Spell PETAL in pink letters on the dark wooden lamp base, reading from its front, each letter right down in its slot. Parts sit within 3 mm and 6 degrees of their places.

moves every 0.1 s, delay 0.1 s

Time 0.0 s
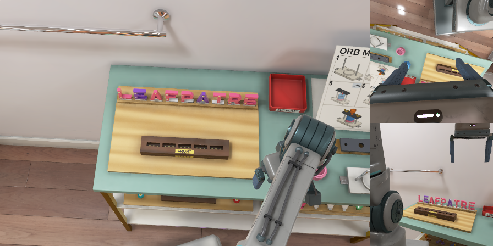C567 R558733312501600500405501470110e515676235

hold
R498501503499499499500
R495503509498497498500
R489507519497492496500
R483511529495488494500
R479514536494486492500
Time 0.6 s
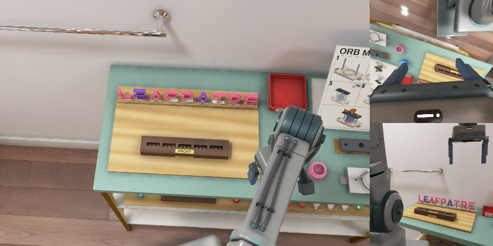C567 R554736319506600496408504460110e514674241

R477516540493485491500
R477517540493485491500
R477518540493484491500
R478520540494484492500
R478522540494485492500
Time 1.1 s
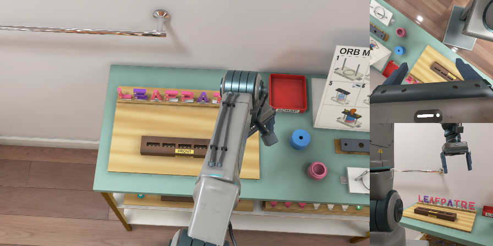C567 R542744338523597488423511437110e508672259

R478523540493485491500
R478524541493484491460
R477525541494484492460
R478526540494485492460
R478527540494485491461
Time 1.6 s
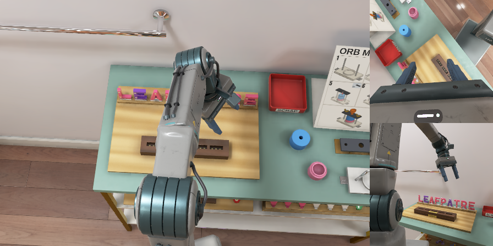C567 R530757359542590486446512417067e497676282

R478528541494484492500
R479529540494485492500
R479530539494485492500
R479531539494485492500
R479531538494486492500e473532536
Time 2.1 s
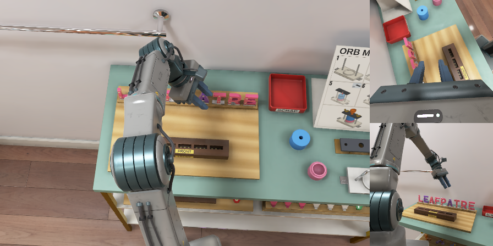C567 R518772380558580490472508404031e483687304

R480530536494487492500
R482528533495487493500
R487522526496490495500
R492515517498494497500
R496508509499497498500
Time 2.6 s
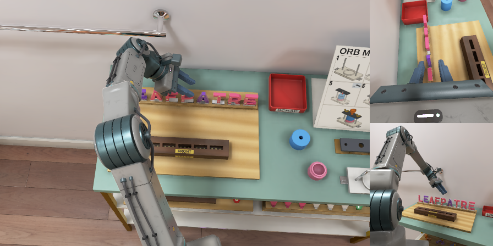C567 R509786397570572496493500400031e472703320

R498503503
hold
hold
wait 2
R500505499
R500512499501499500500
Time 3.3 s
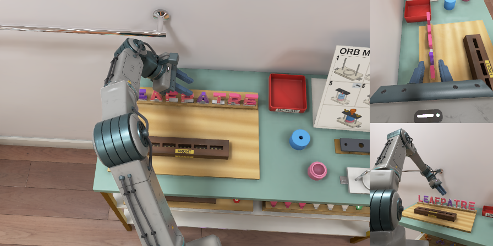C567 R508788398570571496495500400031e471706322

R499519500
R499522500
R499521500
R500518500
R500512500
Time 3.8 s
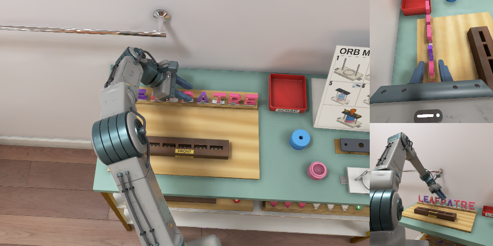C567 R508798398571571498496501400031e469709325

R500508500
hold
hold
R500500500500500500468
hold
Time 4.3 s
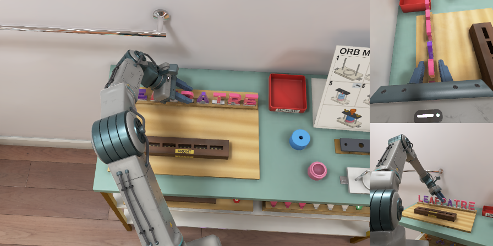C567 R508801398570571498496501400020e468711326

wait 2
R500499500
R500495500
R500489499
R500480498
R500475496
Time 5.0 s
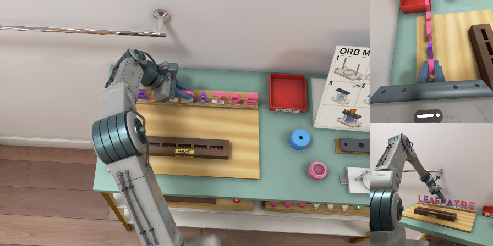C567 R508799398570571498496501400011e469710325

R500475489
R499480479
R495488471
R490496467
R482500466
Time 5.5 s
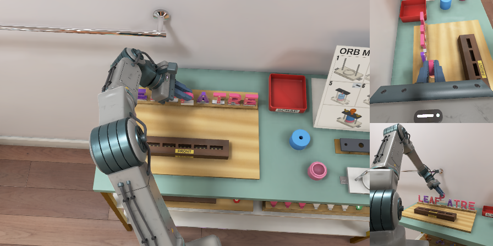C567 R507788390570571498496501400011e470700316

R474501468
R467501469
R464502471
R465502472
R468502475
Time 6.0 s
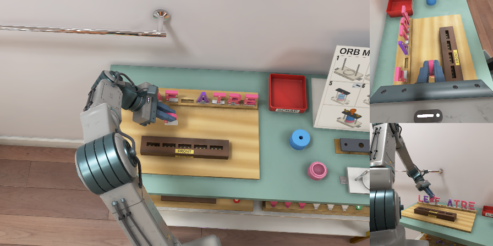C567 R491789372570571498496501400010e465694304

R477501482
R486501489
R494501495
R499500498500500499500
R500500500
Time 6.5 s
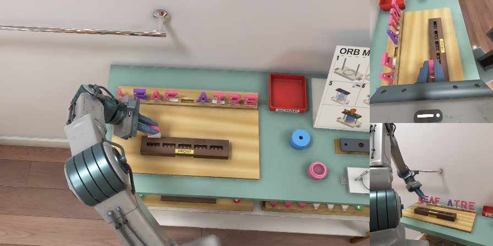C567 R482789365570571498496501400010e463693301

hold
R500500500
R500500496500500501500
R500500491500500502500
R499501487500500502500
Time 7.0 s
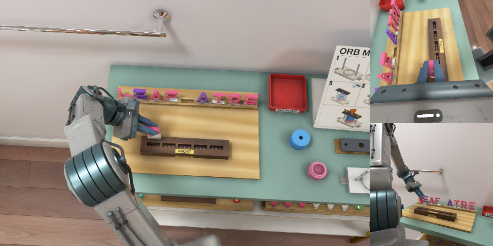C567 R482789364570571498496501400010e463693300

R499504487500500502500e500496492
R499507492
R499509497500500501500
R500511499
R500512500
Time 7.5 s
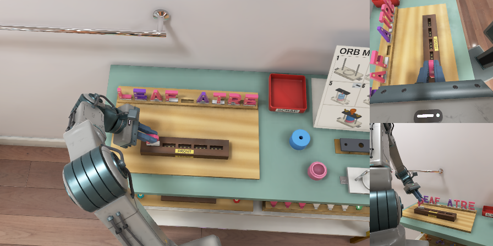C567 R482793359569573498496501400010e463691298

R500511500
R500509500
hold
hold
R500504500499500500521
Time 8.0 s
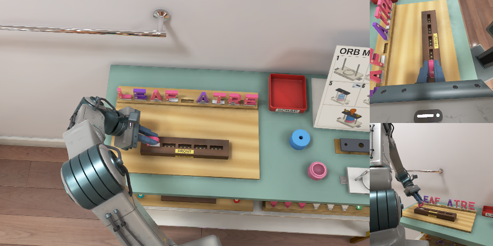C567 R482796359569573498496501400010e461693300

hold
R501501501500500500500
hold
R501498500
R504493500
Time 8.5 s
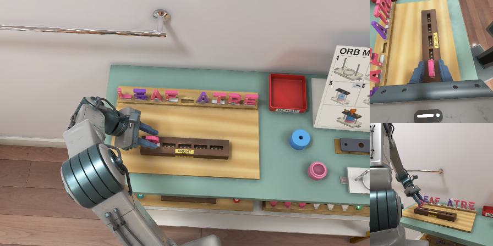C567 R482797359568573498496501400031e461693300

R508485500
R515477500
R521472502
R528476507
R533485512
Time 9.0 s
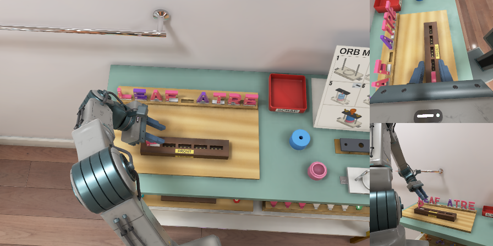C567 R489787360568573498496501400031e467689297

R536495517
R538500521500500499500
R543503524
R547504526
R550504527
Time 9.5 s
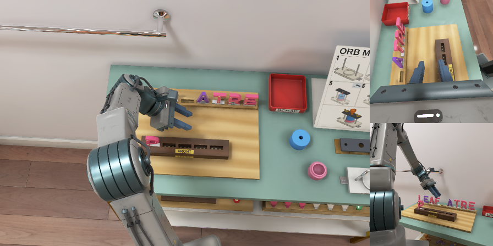C567 R512785372569572497496500400031e475689304

R550504527500500499500
R549505527
R549505527501499499500e511515525
R549505527501499499500
R548505527
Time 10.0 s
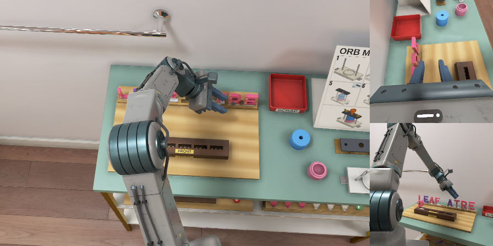C567 R536787385570571497496500400031e480695314

R545507525
R540509521500500499500
R528508515
R517506509
R508502504
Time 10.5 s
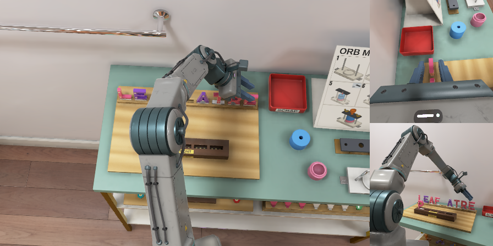C567 R557792397571571497496500400031e490704327

hold
hold
hold
R501506499
R502514498
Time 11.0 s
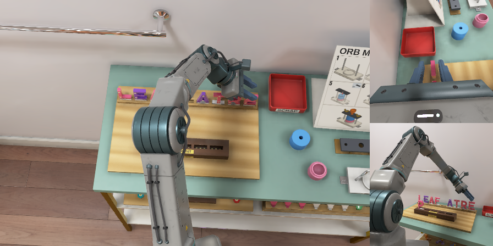C567 R557792397571570497496500400031e490705328

R501519498
R500519498
R500514499
R500509500
R500504500
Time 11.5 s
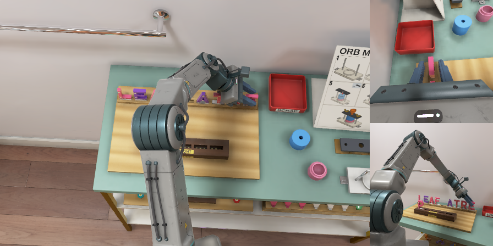C567 R558800396571570497496500400031e489708330

hold
hold
R500500500501500500468
hold
hold
hold
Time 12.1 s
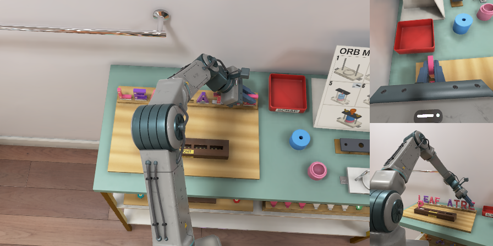C567 R558801396571570498496501400010e489709331

R500497500
R500491500
R500482499
R500474497
R499473489
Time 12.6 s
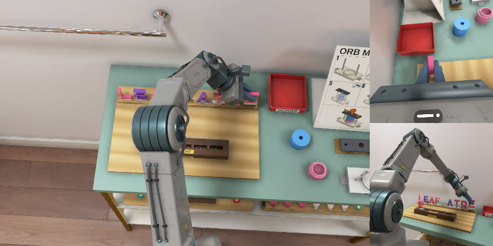C567 R558796396571570498496501400010e490707329

R499479479
R493487471
R483494468
R470499471
R461501478
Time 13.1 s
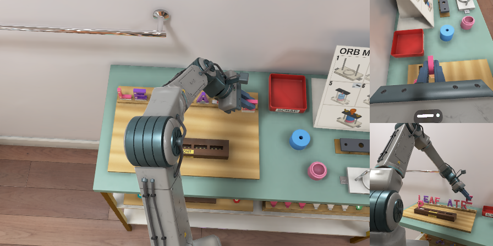C567 R553788383571571498496501400010e488696318

R454501483499501500500
R449501485
R446501485
R444501485
R445502485e478498486
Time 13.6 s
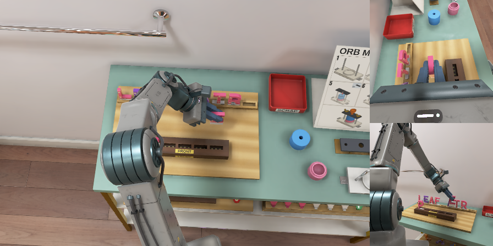C567 R524789373571571498496501400010e476691307

R445502485
R447502486
R451501487
R461501490
R473501493
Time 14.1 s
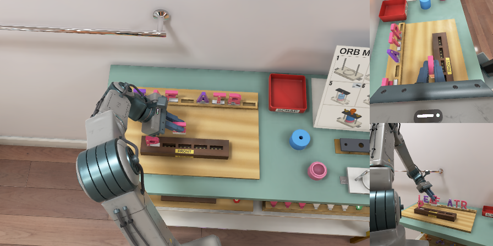C567 R499789366571571498496501400010e468691302

R485500496
hold
R499500500
hold
hold
R500501495
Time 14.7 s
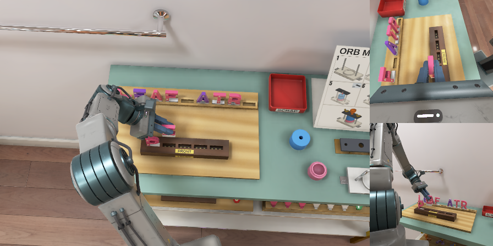C567 R494789365571571497496501400010e466691300

R500503489500500499500
R500504486
R500506487
R500509492
R500511496
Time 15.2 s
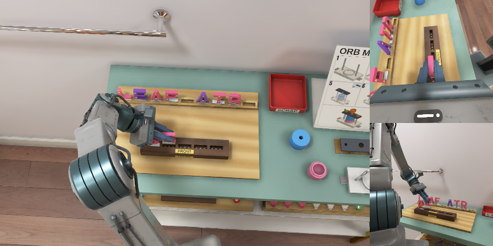C567 R494792359571570498496501400010e466690298

R500512499
R501511499
R501511500
R500509500
R500506500
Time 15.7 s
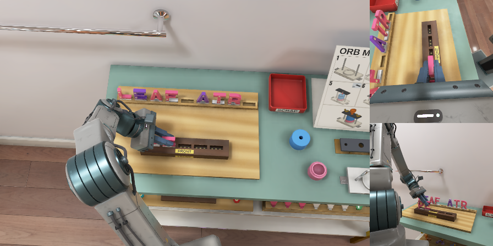C567 R494798359571570497496501400010e464692301

hold
R500502500500499500500
hold
hold
R500502500500500500521
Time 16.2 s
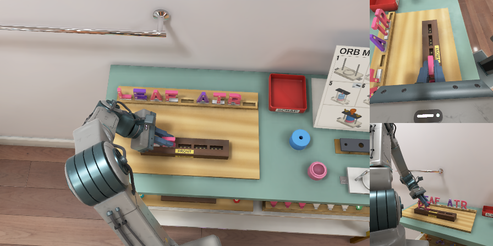C567 R494798359571570498496501400010e463693301

hold
R501501500
hold
R501499500
R502493500
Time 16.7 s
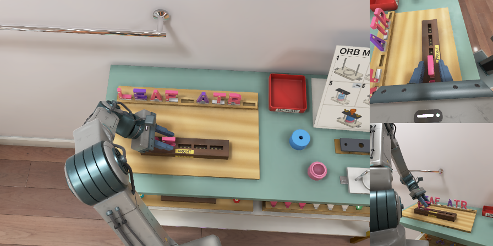C567 R494799359571570498497501400031e463693301

R505485500
R510476502
R515472506
R520476513
R523485520
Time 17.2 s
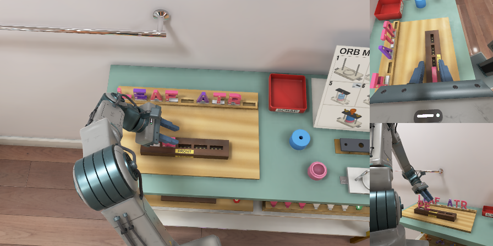C567 R499789361571570498496501400031e468689298

R526495527
R529501532
R532503537500500500500
R534504539
R535505540e507519530
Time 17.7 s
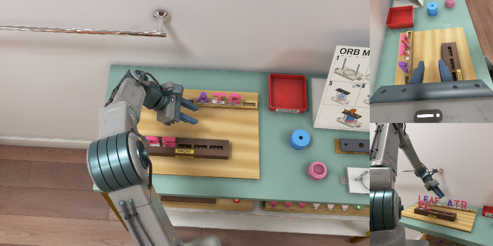C567 R514787377571570498496501400031e472692306

R535505540e508521530
R532507537
R528509531
R520508522
R512506513
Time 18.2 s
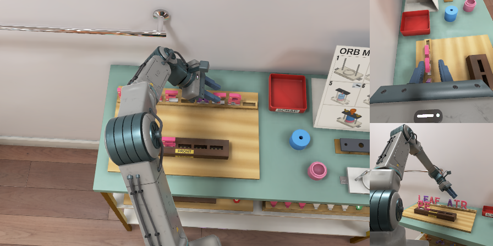C567 R530790396571570497496500400031e477702322

R505504505
hold
R500500500
R500499500500500501500
hold
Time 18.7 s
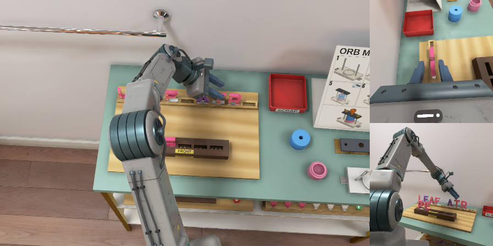C567 R532792398571570498496501400031e479705325

hold
R500507499
R501514498
R501518498
R501518499
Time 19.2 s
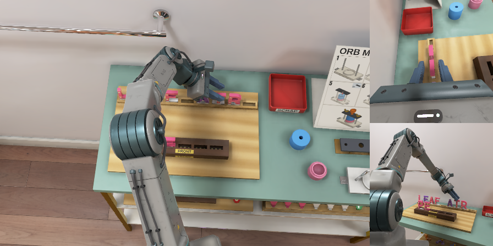C567 R533795397571570498496501400031e479706325

R500515500
R500510500
hold
hold
R500500500500500500468
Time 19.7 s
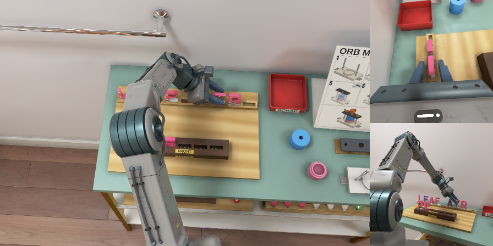C567 R533801397571570498496501400031e478709328

hold
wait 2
R500499500
R500495500
R500489500
R500480499
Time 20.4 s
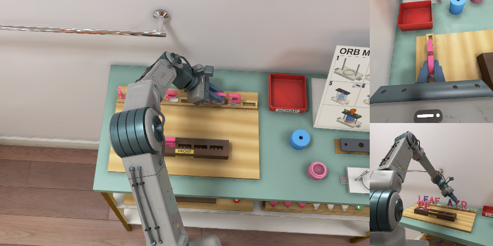C567 R533799397571570498496501400010e478708327

R500474496
R499475488
R498481478
R494489471
R490496466
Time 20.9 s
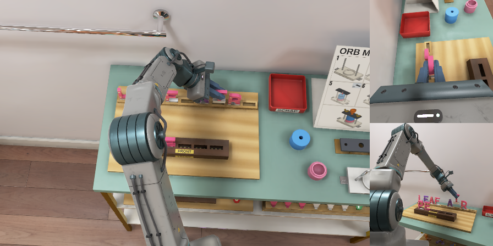C567 R532789392571571498496501400010e479700320

R481500466
R472501469
R465502471
R462503471499501499500
R463502473
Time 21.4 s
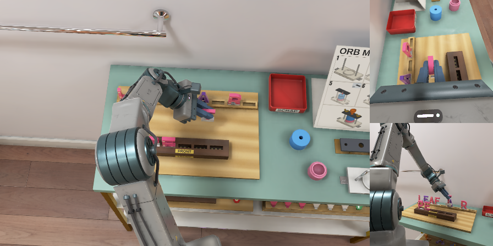C567 R521789376571570498496501400010e475692308

R467502476e487495484
R477502482
R486501489
R493500496
R498500499
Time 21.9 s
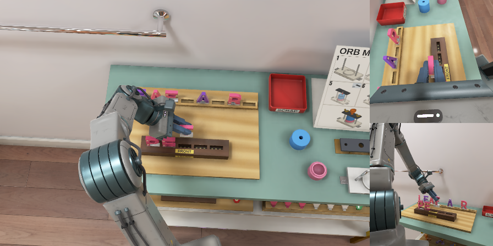C567 R506790364572570497496501400010e470690301

hold
hold
R500501495
R500502490
R500504486501499501500
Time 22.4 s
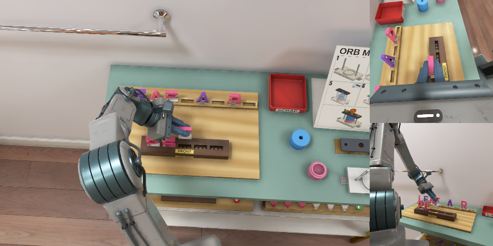C567 R506790363571570497496500400010e470689300

R500506486
R500509491
R500511496
R500512499
R500511500
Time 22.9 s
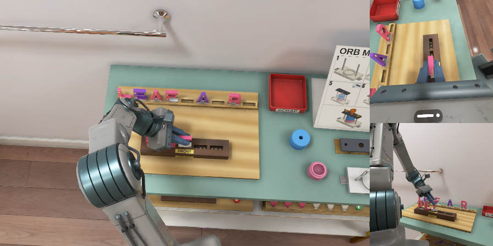C567 R506795358571571498496501400010e469689299

R501511500
R500510500
R500506500
hold
hold
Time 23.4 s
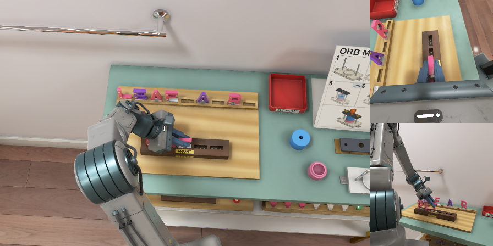C567 R506798358571571498496501400010e468691301

R500503500500500500521
hold
hold
hold
R499495500
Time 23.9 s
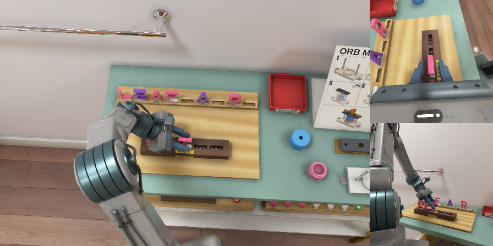C567 R506799358571571498496501400031e467691301

R498488500
R494479503
R490471507
R487473516
R485483525500500501500
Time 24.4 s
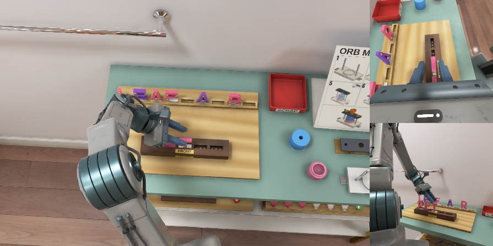C567 R503789360571571499496502400031e470688298

R482494535
R480501542500500501500
R478504547500500502500
R477505550500500502500
R478507549500500502500
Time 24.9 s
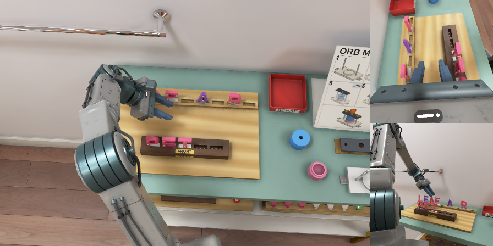C567 R492787381569572498496501400031e466695307

R479509545
R483509536500500501500
R489509524
R494506512
R498503504
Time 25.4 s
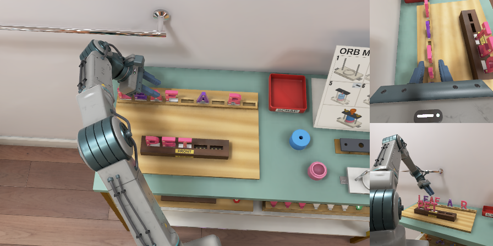C567 R483791399568573497496500400031e462711322

hold
hold
hold
R501506500e496503500
R501514500
R501519500
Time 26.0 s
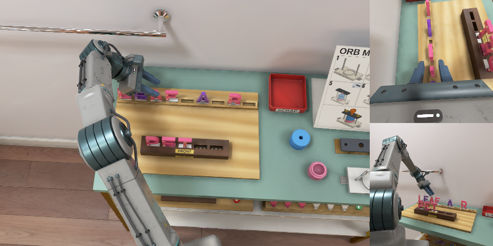C567 R483793400568574498496501400031e461713323

R501519500
R500515500
R500510499
R500504499
hold
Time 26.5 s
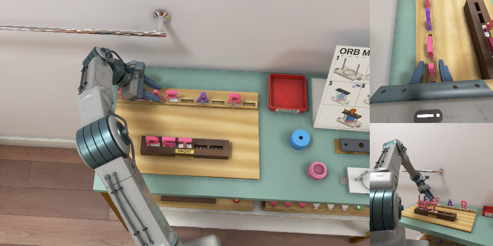C567 R483801400568573498496501400031e460716325

hold
R500500500500500500468
hold
hold
hold
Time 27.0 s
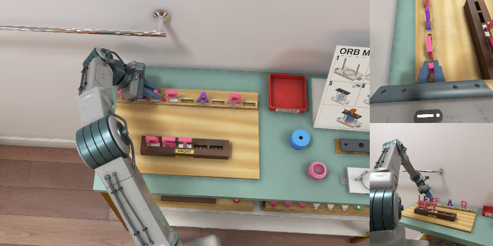C567 R483801399568573498496501400010e460716325

R500497500
R500493500
R500485500
R500477499
R500474493
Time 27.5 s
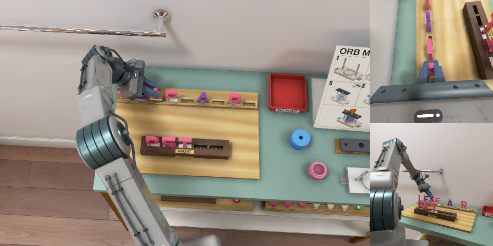C567 R483795399568574498496501400010e461714323

R499477485
R501484475
R504492469
R513498467
R522500468
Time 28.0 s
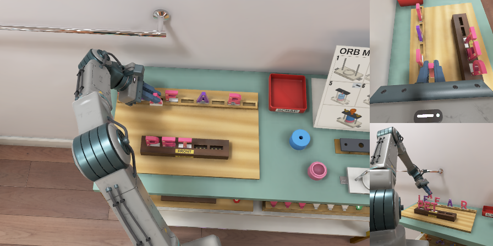C567 R485789387568573498496501400010e463702313

R531501471
R536501473
R539502474
R542502473
R541501474
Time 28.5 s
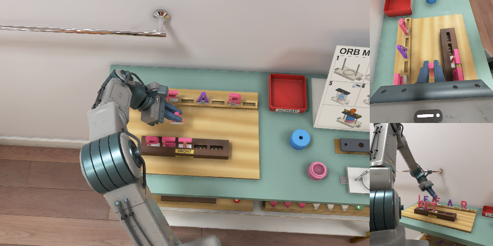C567 R502789374568574498496501400010e469693306

R537501477
R529501482
R519501488
R511500493
hold
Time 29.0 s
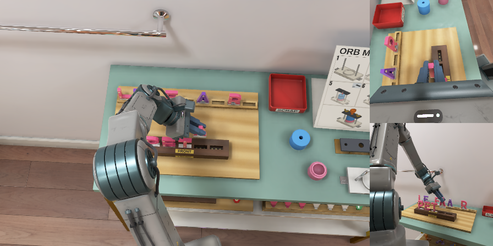C567 R518790364568574498496501400010e476687301

hold
hold
hold
R500501495
R500502489e497498493
R500504486
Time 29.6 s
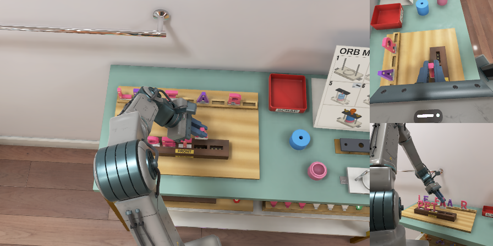C567 R518790362568574498496500400010e477687300

R499506486
R500509491
R500510496
R500512499
R500512499
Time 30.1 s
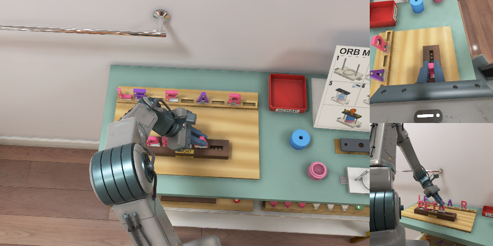C567 R518795358568574498496500400010e475687299

R500511500
R500509500
R500506500
hold
hold
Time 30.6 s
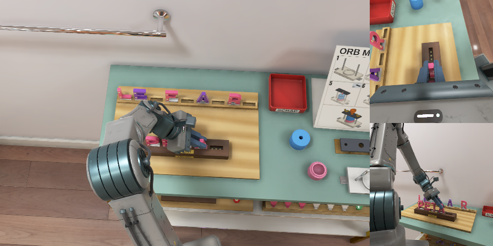C567 R518798358568573498496501400010e473689302

R500503500499499500521
hold
R501503500500500500500
R501500500
R498495500
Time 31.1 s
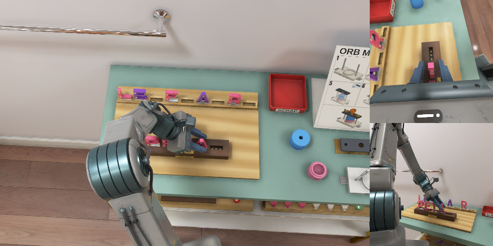C567 R518799358568573498496500400031e473689302

R493488500
R488479502
R482472504
R476474508
R471481515
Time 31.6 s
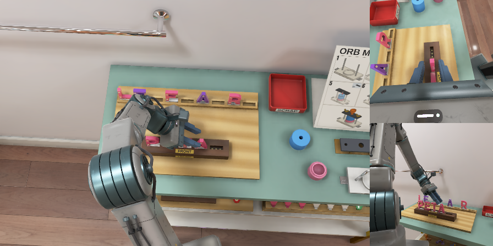C567 R512790359568574498496501400031e475686297

R468490522500500501500
R465497527
R462502531500500501500
R458504535
R456504537500500501500
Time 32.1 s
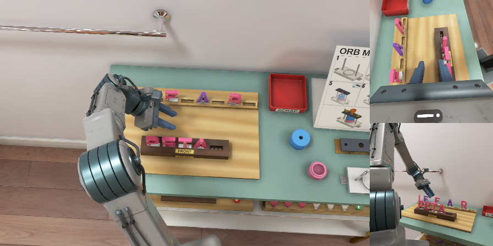C567 R494786372567574498496500400031e469690301

R456504537500500502500
R456504537
R456504537
R457506535501500501500
R461508532
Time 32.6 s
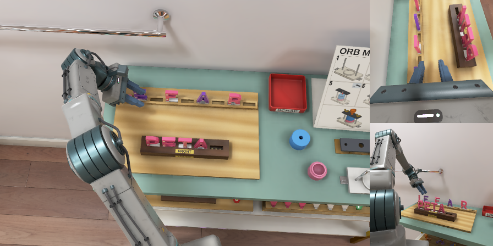C567 R470788391565576497496500400031e459706315

R469508526
R478507518500499501500
R488505509
R496502503
hold
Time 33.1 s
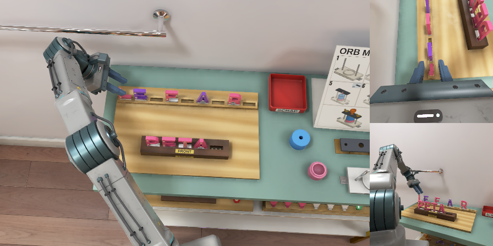C567 R457792400565576498496500400031e453722324

hold
hold
R501507501
R502514501
R502519501500501500500
R501519500
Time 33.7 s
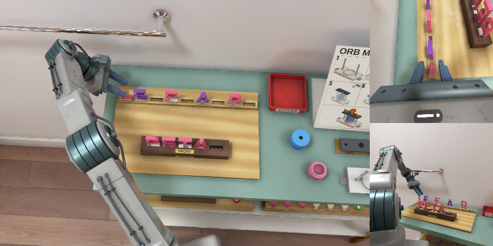C567 R457796401564576498496500400031e453723325

R500516500
R500510500
hold
hold
R500500500500500500469
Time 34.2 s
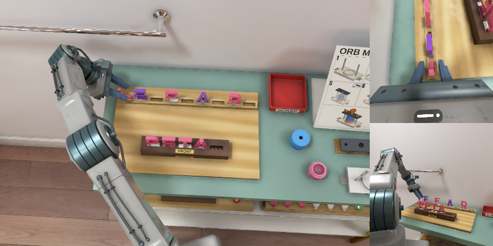C567 R457801401564576498496501400031e452726326

hold
hold
hold
hold
R500495499
R500488499
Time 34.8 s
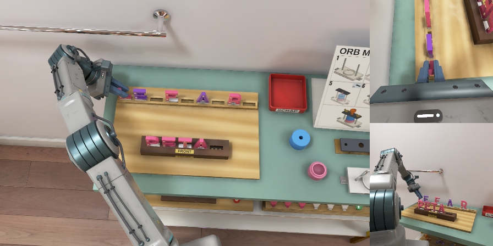C567 R457801401564576498496501400010e452726326

R500478498
R500472495
R500474485e498477483
R501482474e497472477
R508491467
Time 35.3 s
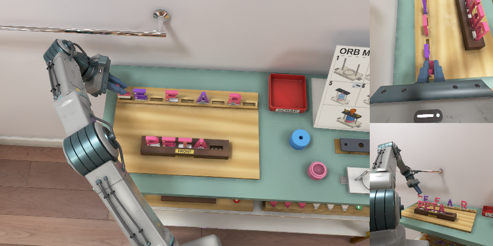C567 R458790396564577498496501400010e453719322

R519497467
R532500472
R540500478
R547500482
R551501482
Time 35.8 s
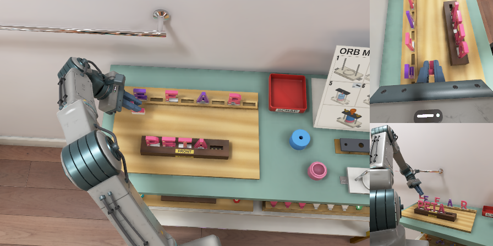C567 R472789382564577498496501400010e458703311

R553501481
R554501482
R554501482
R554501482
R553501481
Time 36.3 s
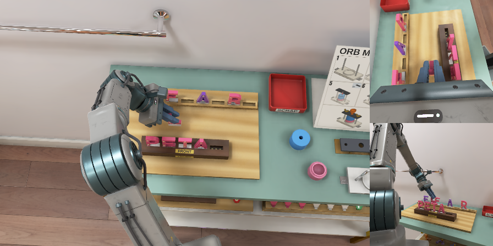C567 R501790373564577498496500400010e469692305

R552501482
R550501483
R544501485
R532500489
R519500493
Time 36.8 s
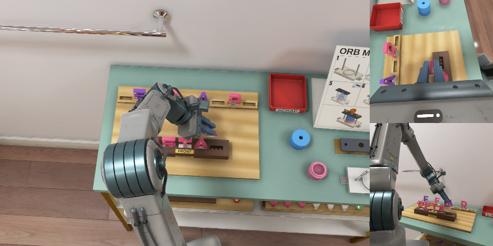C567 R528790364564577498496500400010e481686301

R509500497
hold
hold
hold
R499501495
R499502489
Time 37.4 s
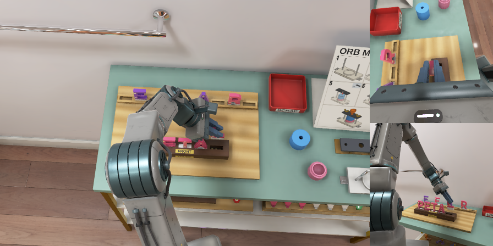C567 R530790363564576497496500400010e482686301

R500504486500499500500
R500506486
R500509491499500501500
R500510496
R500511499
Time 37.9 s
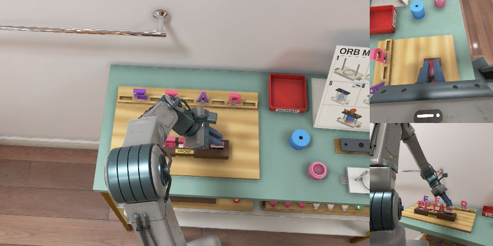C567 R530794357564577497496500400010e482685300

R500512499e491506507
R500511499e491507507
R500510500e495505507
hold
hold
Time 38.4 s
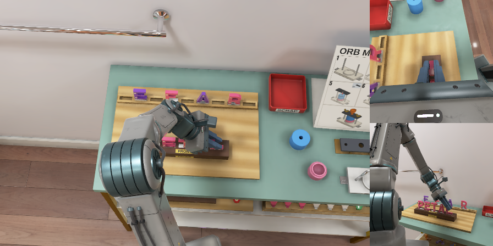C567 R530799357564577497496500400010e479687302

hold
R500503500500500500522
hold
hold
hold
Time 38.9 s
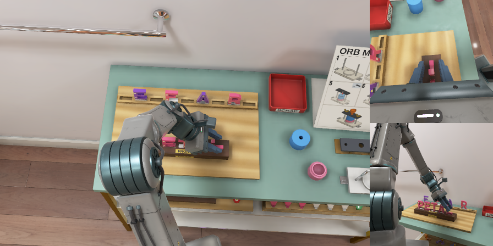C567 R530799357564576497496500400032e478688303

R499496500
R496490501
R493480500
R490470498
R487466493
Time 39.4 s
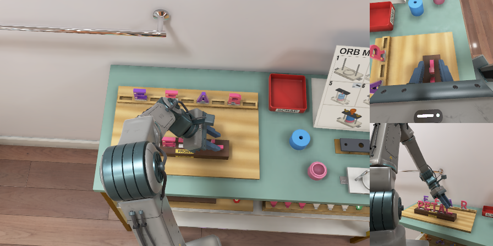C567 R528793357564577497496500400032e480685300

R486468485
R486474477
R488479472
R490485473
R493490480
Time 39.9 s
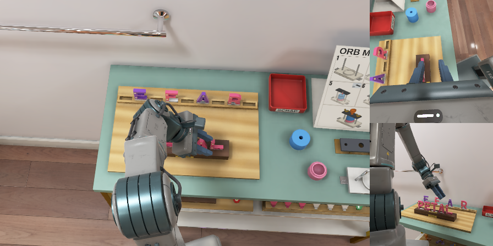C567 R521779346564577498496500400032e487677283

R496495489
hold
hold
R500500500
hold
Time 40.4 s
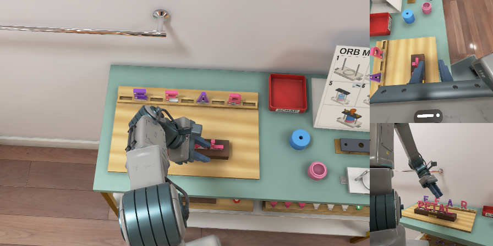C567 R519777342564577498496500400032e491675277

hold
hold
hold
hold
hold
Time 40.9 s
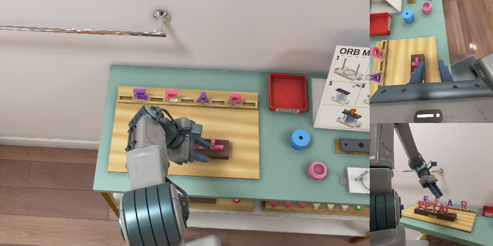C567 R519777342564577497496500400032e491675277

done
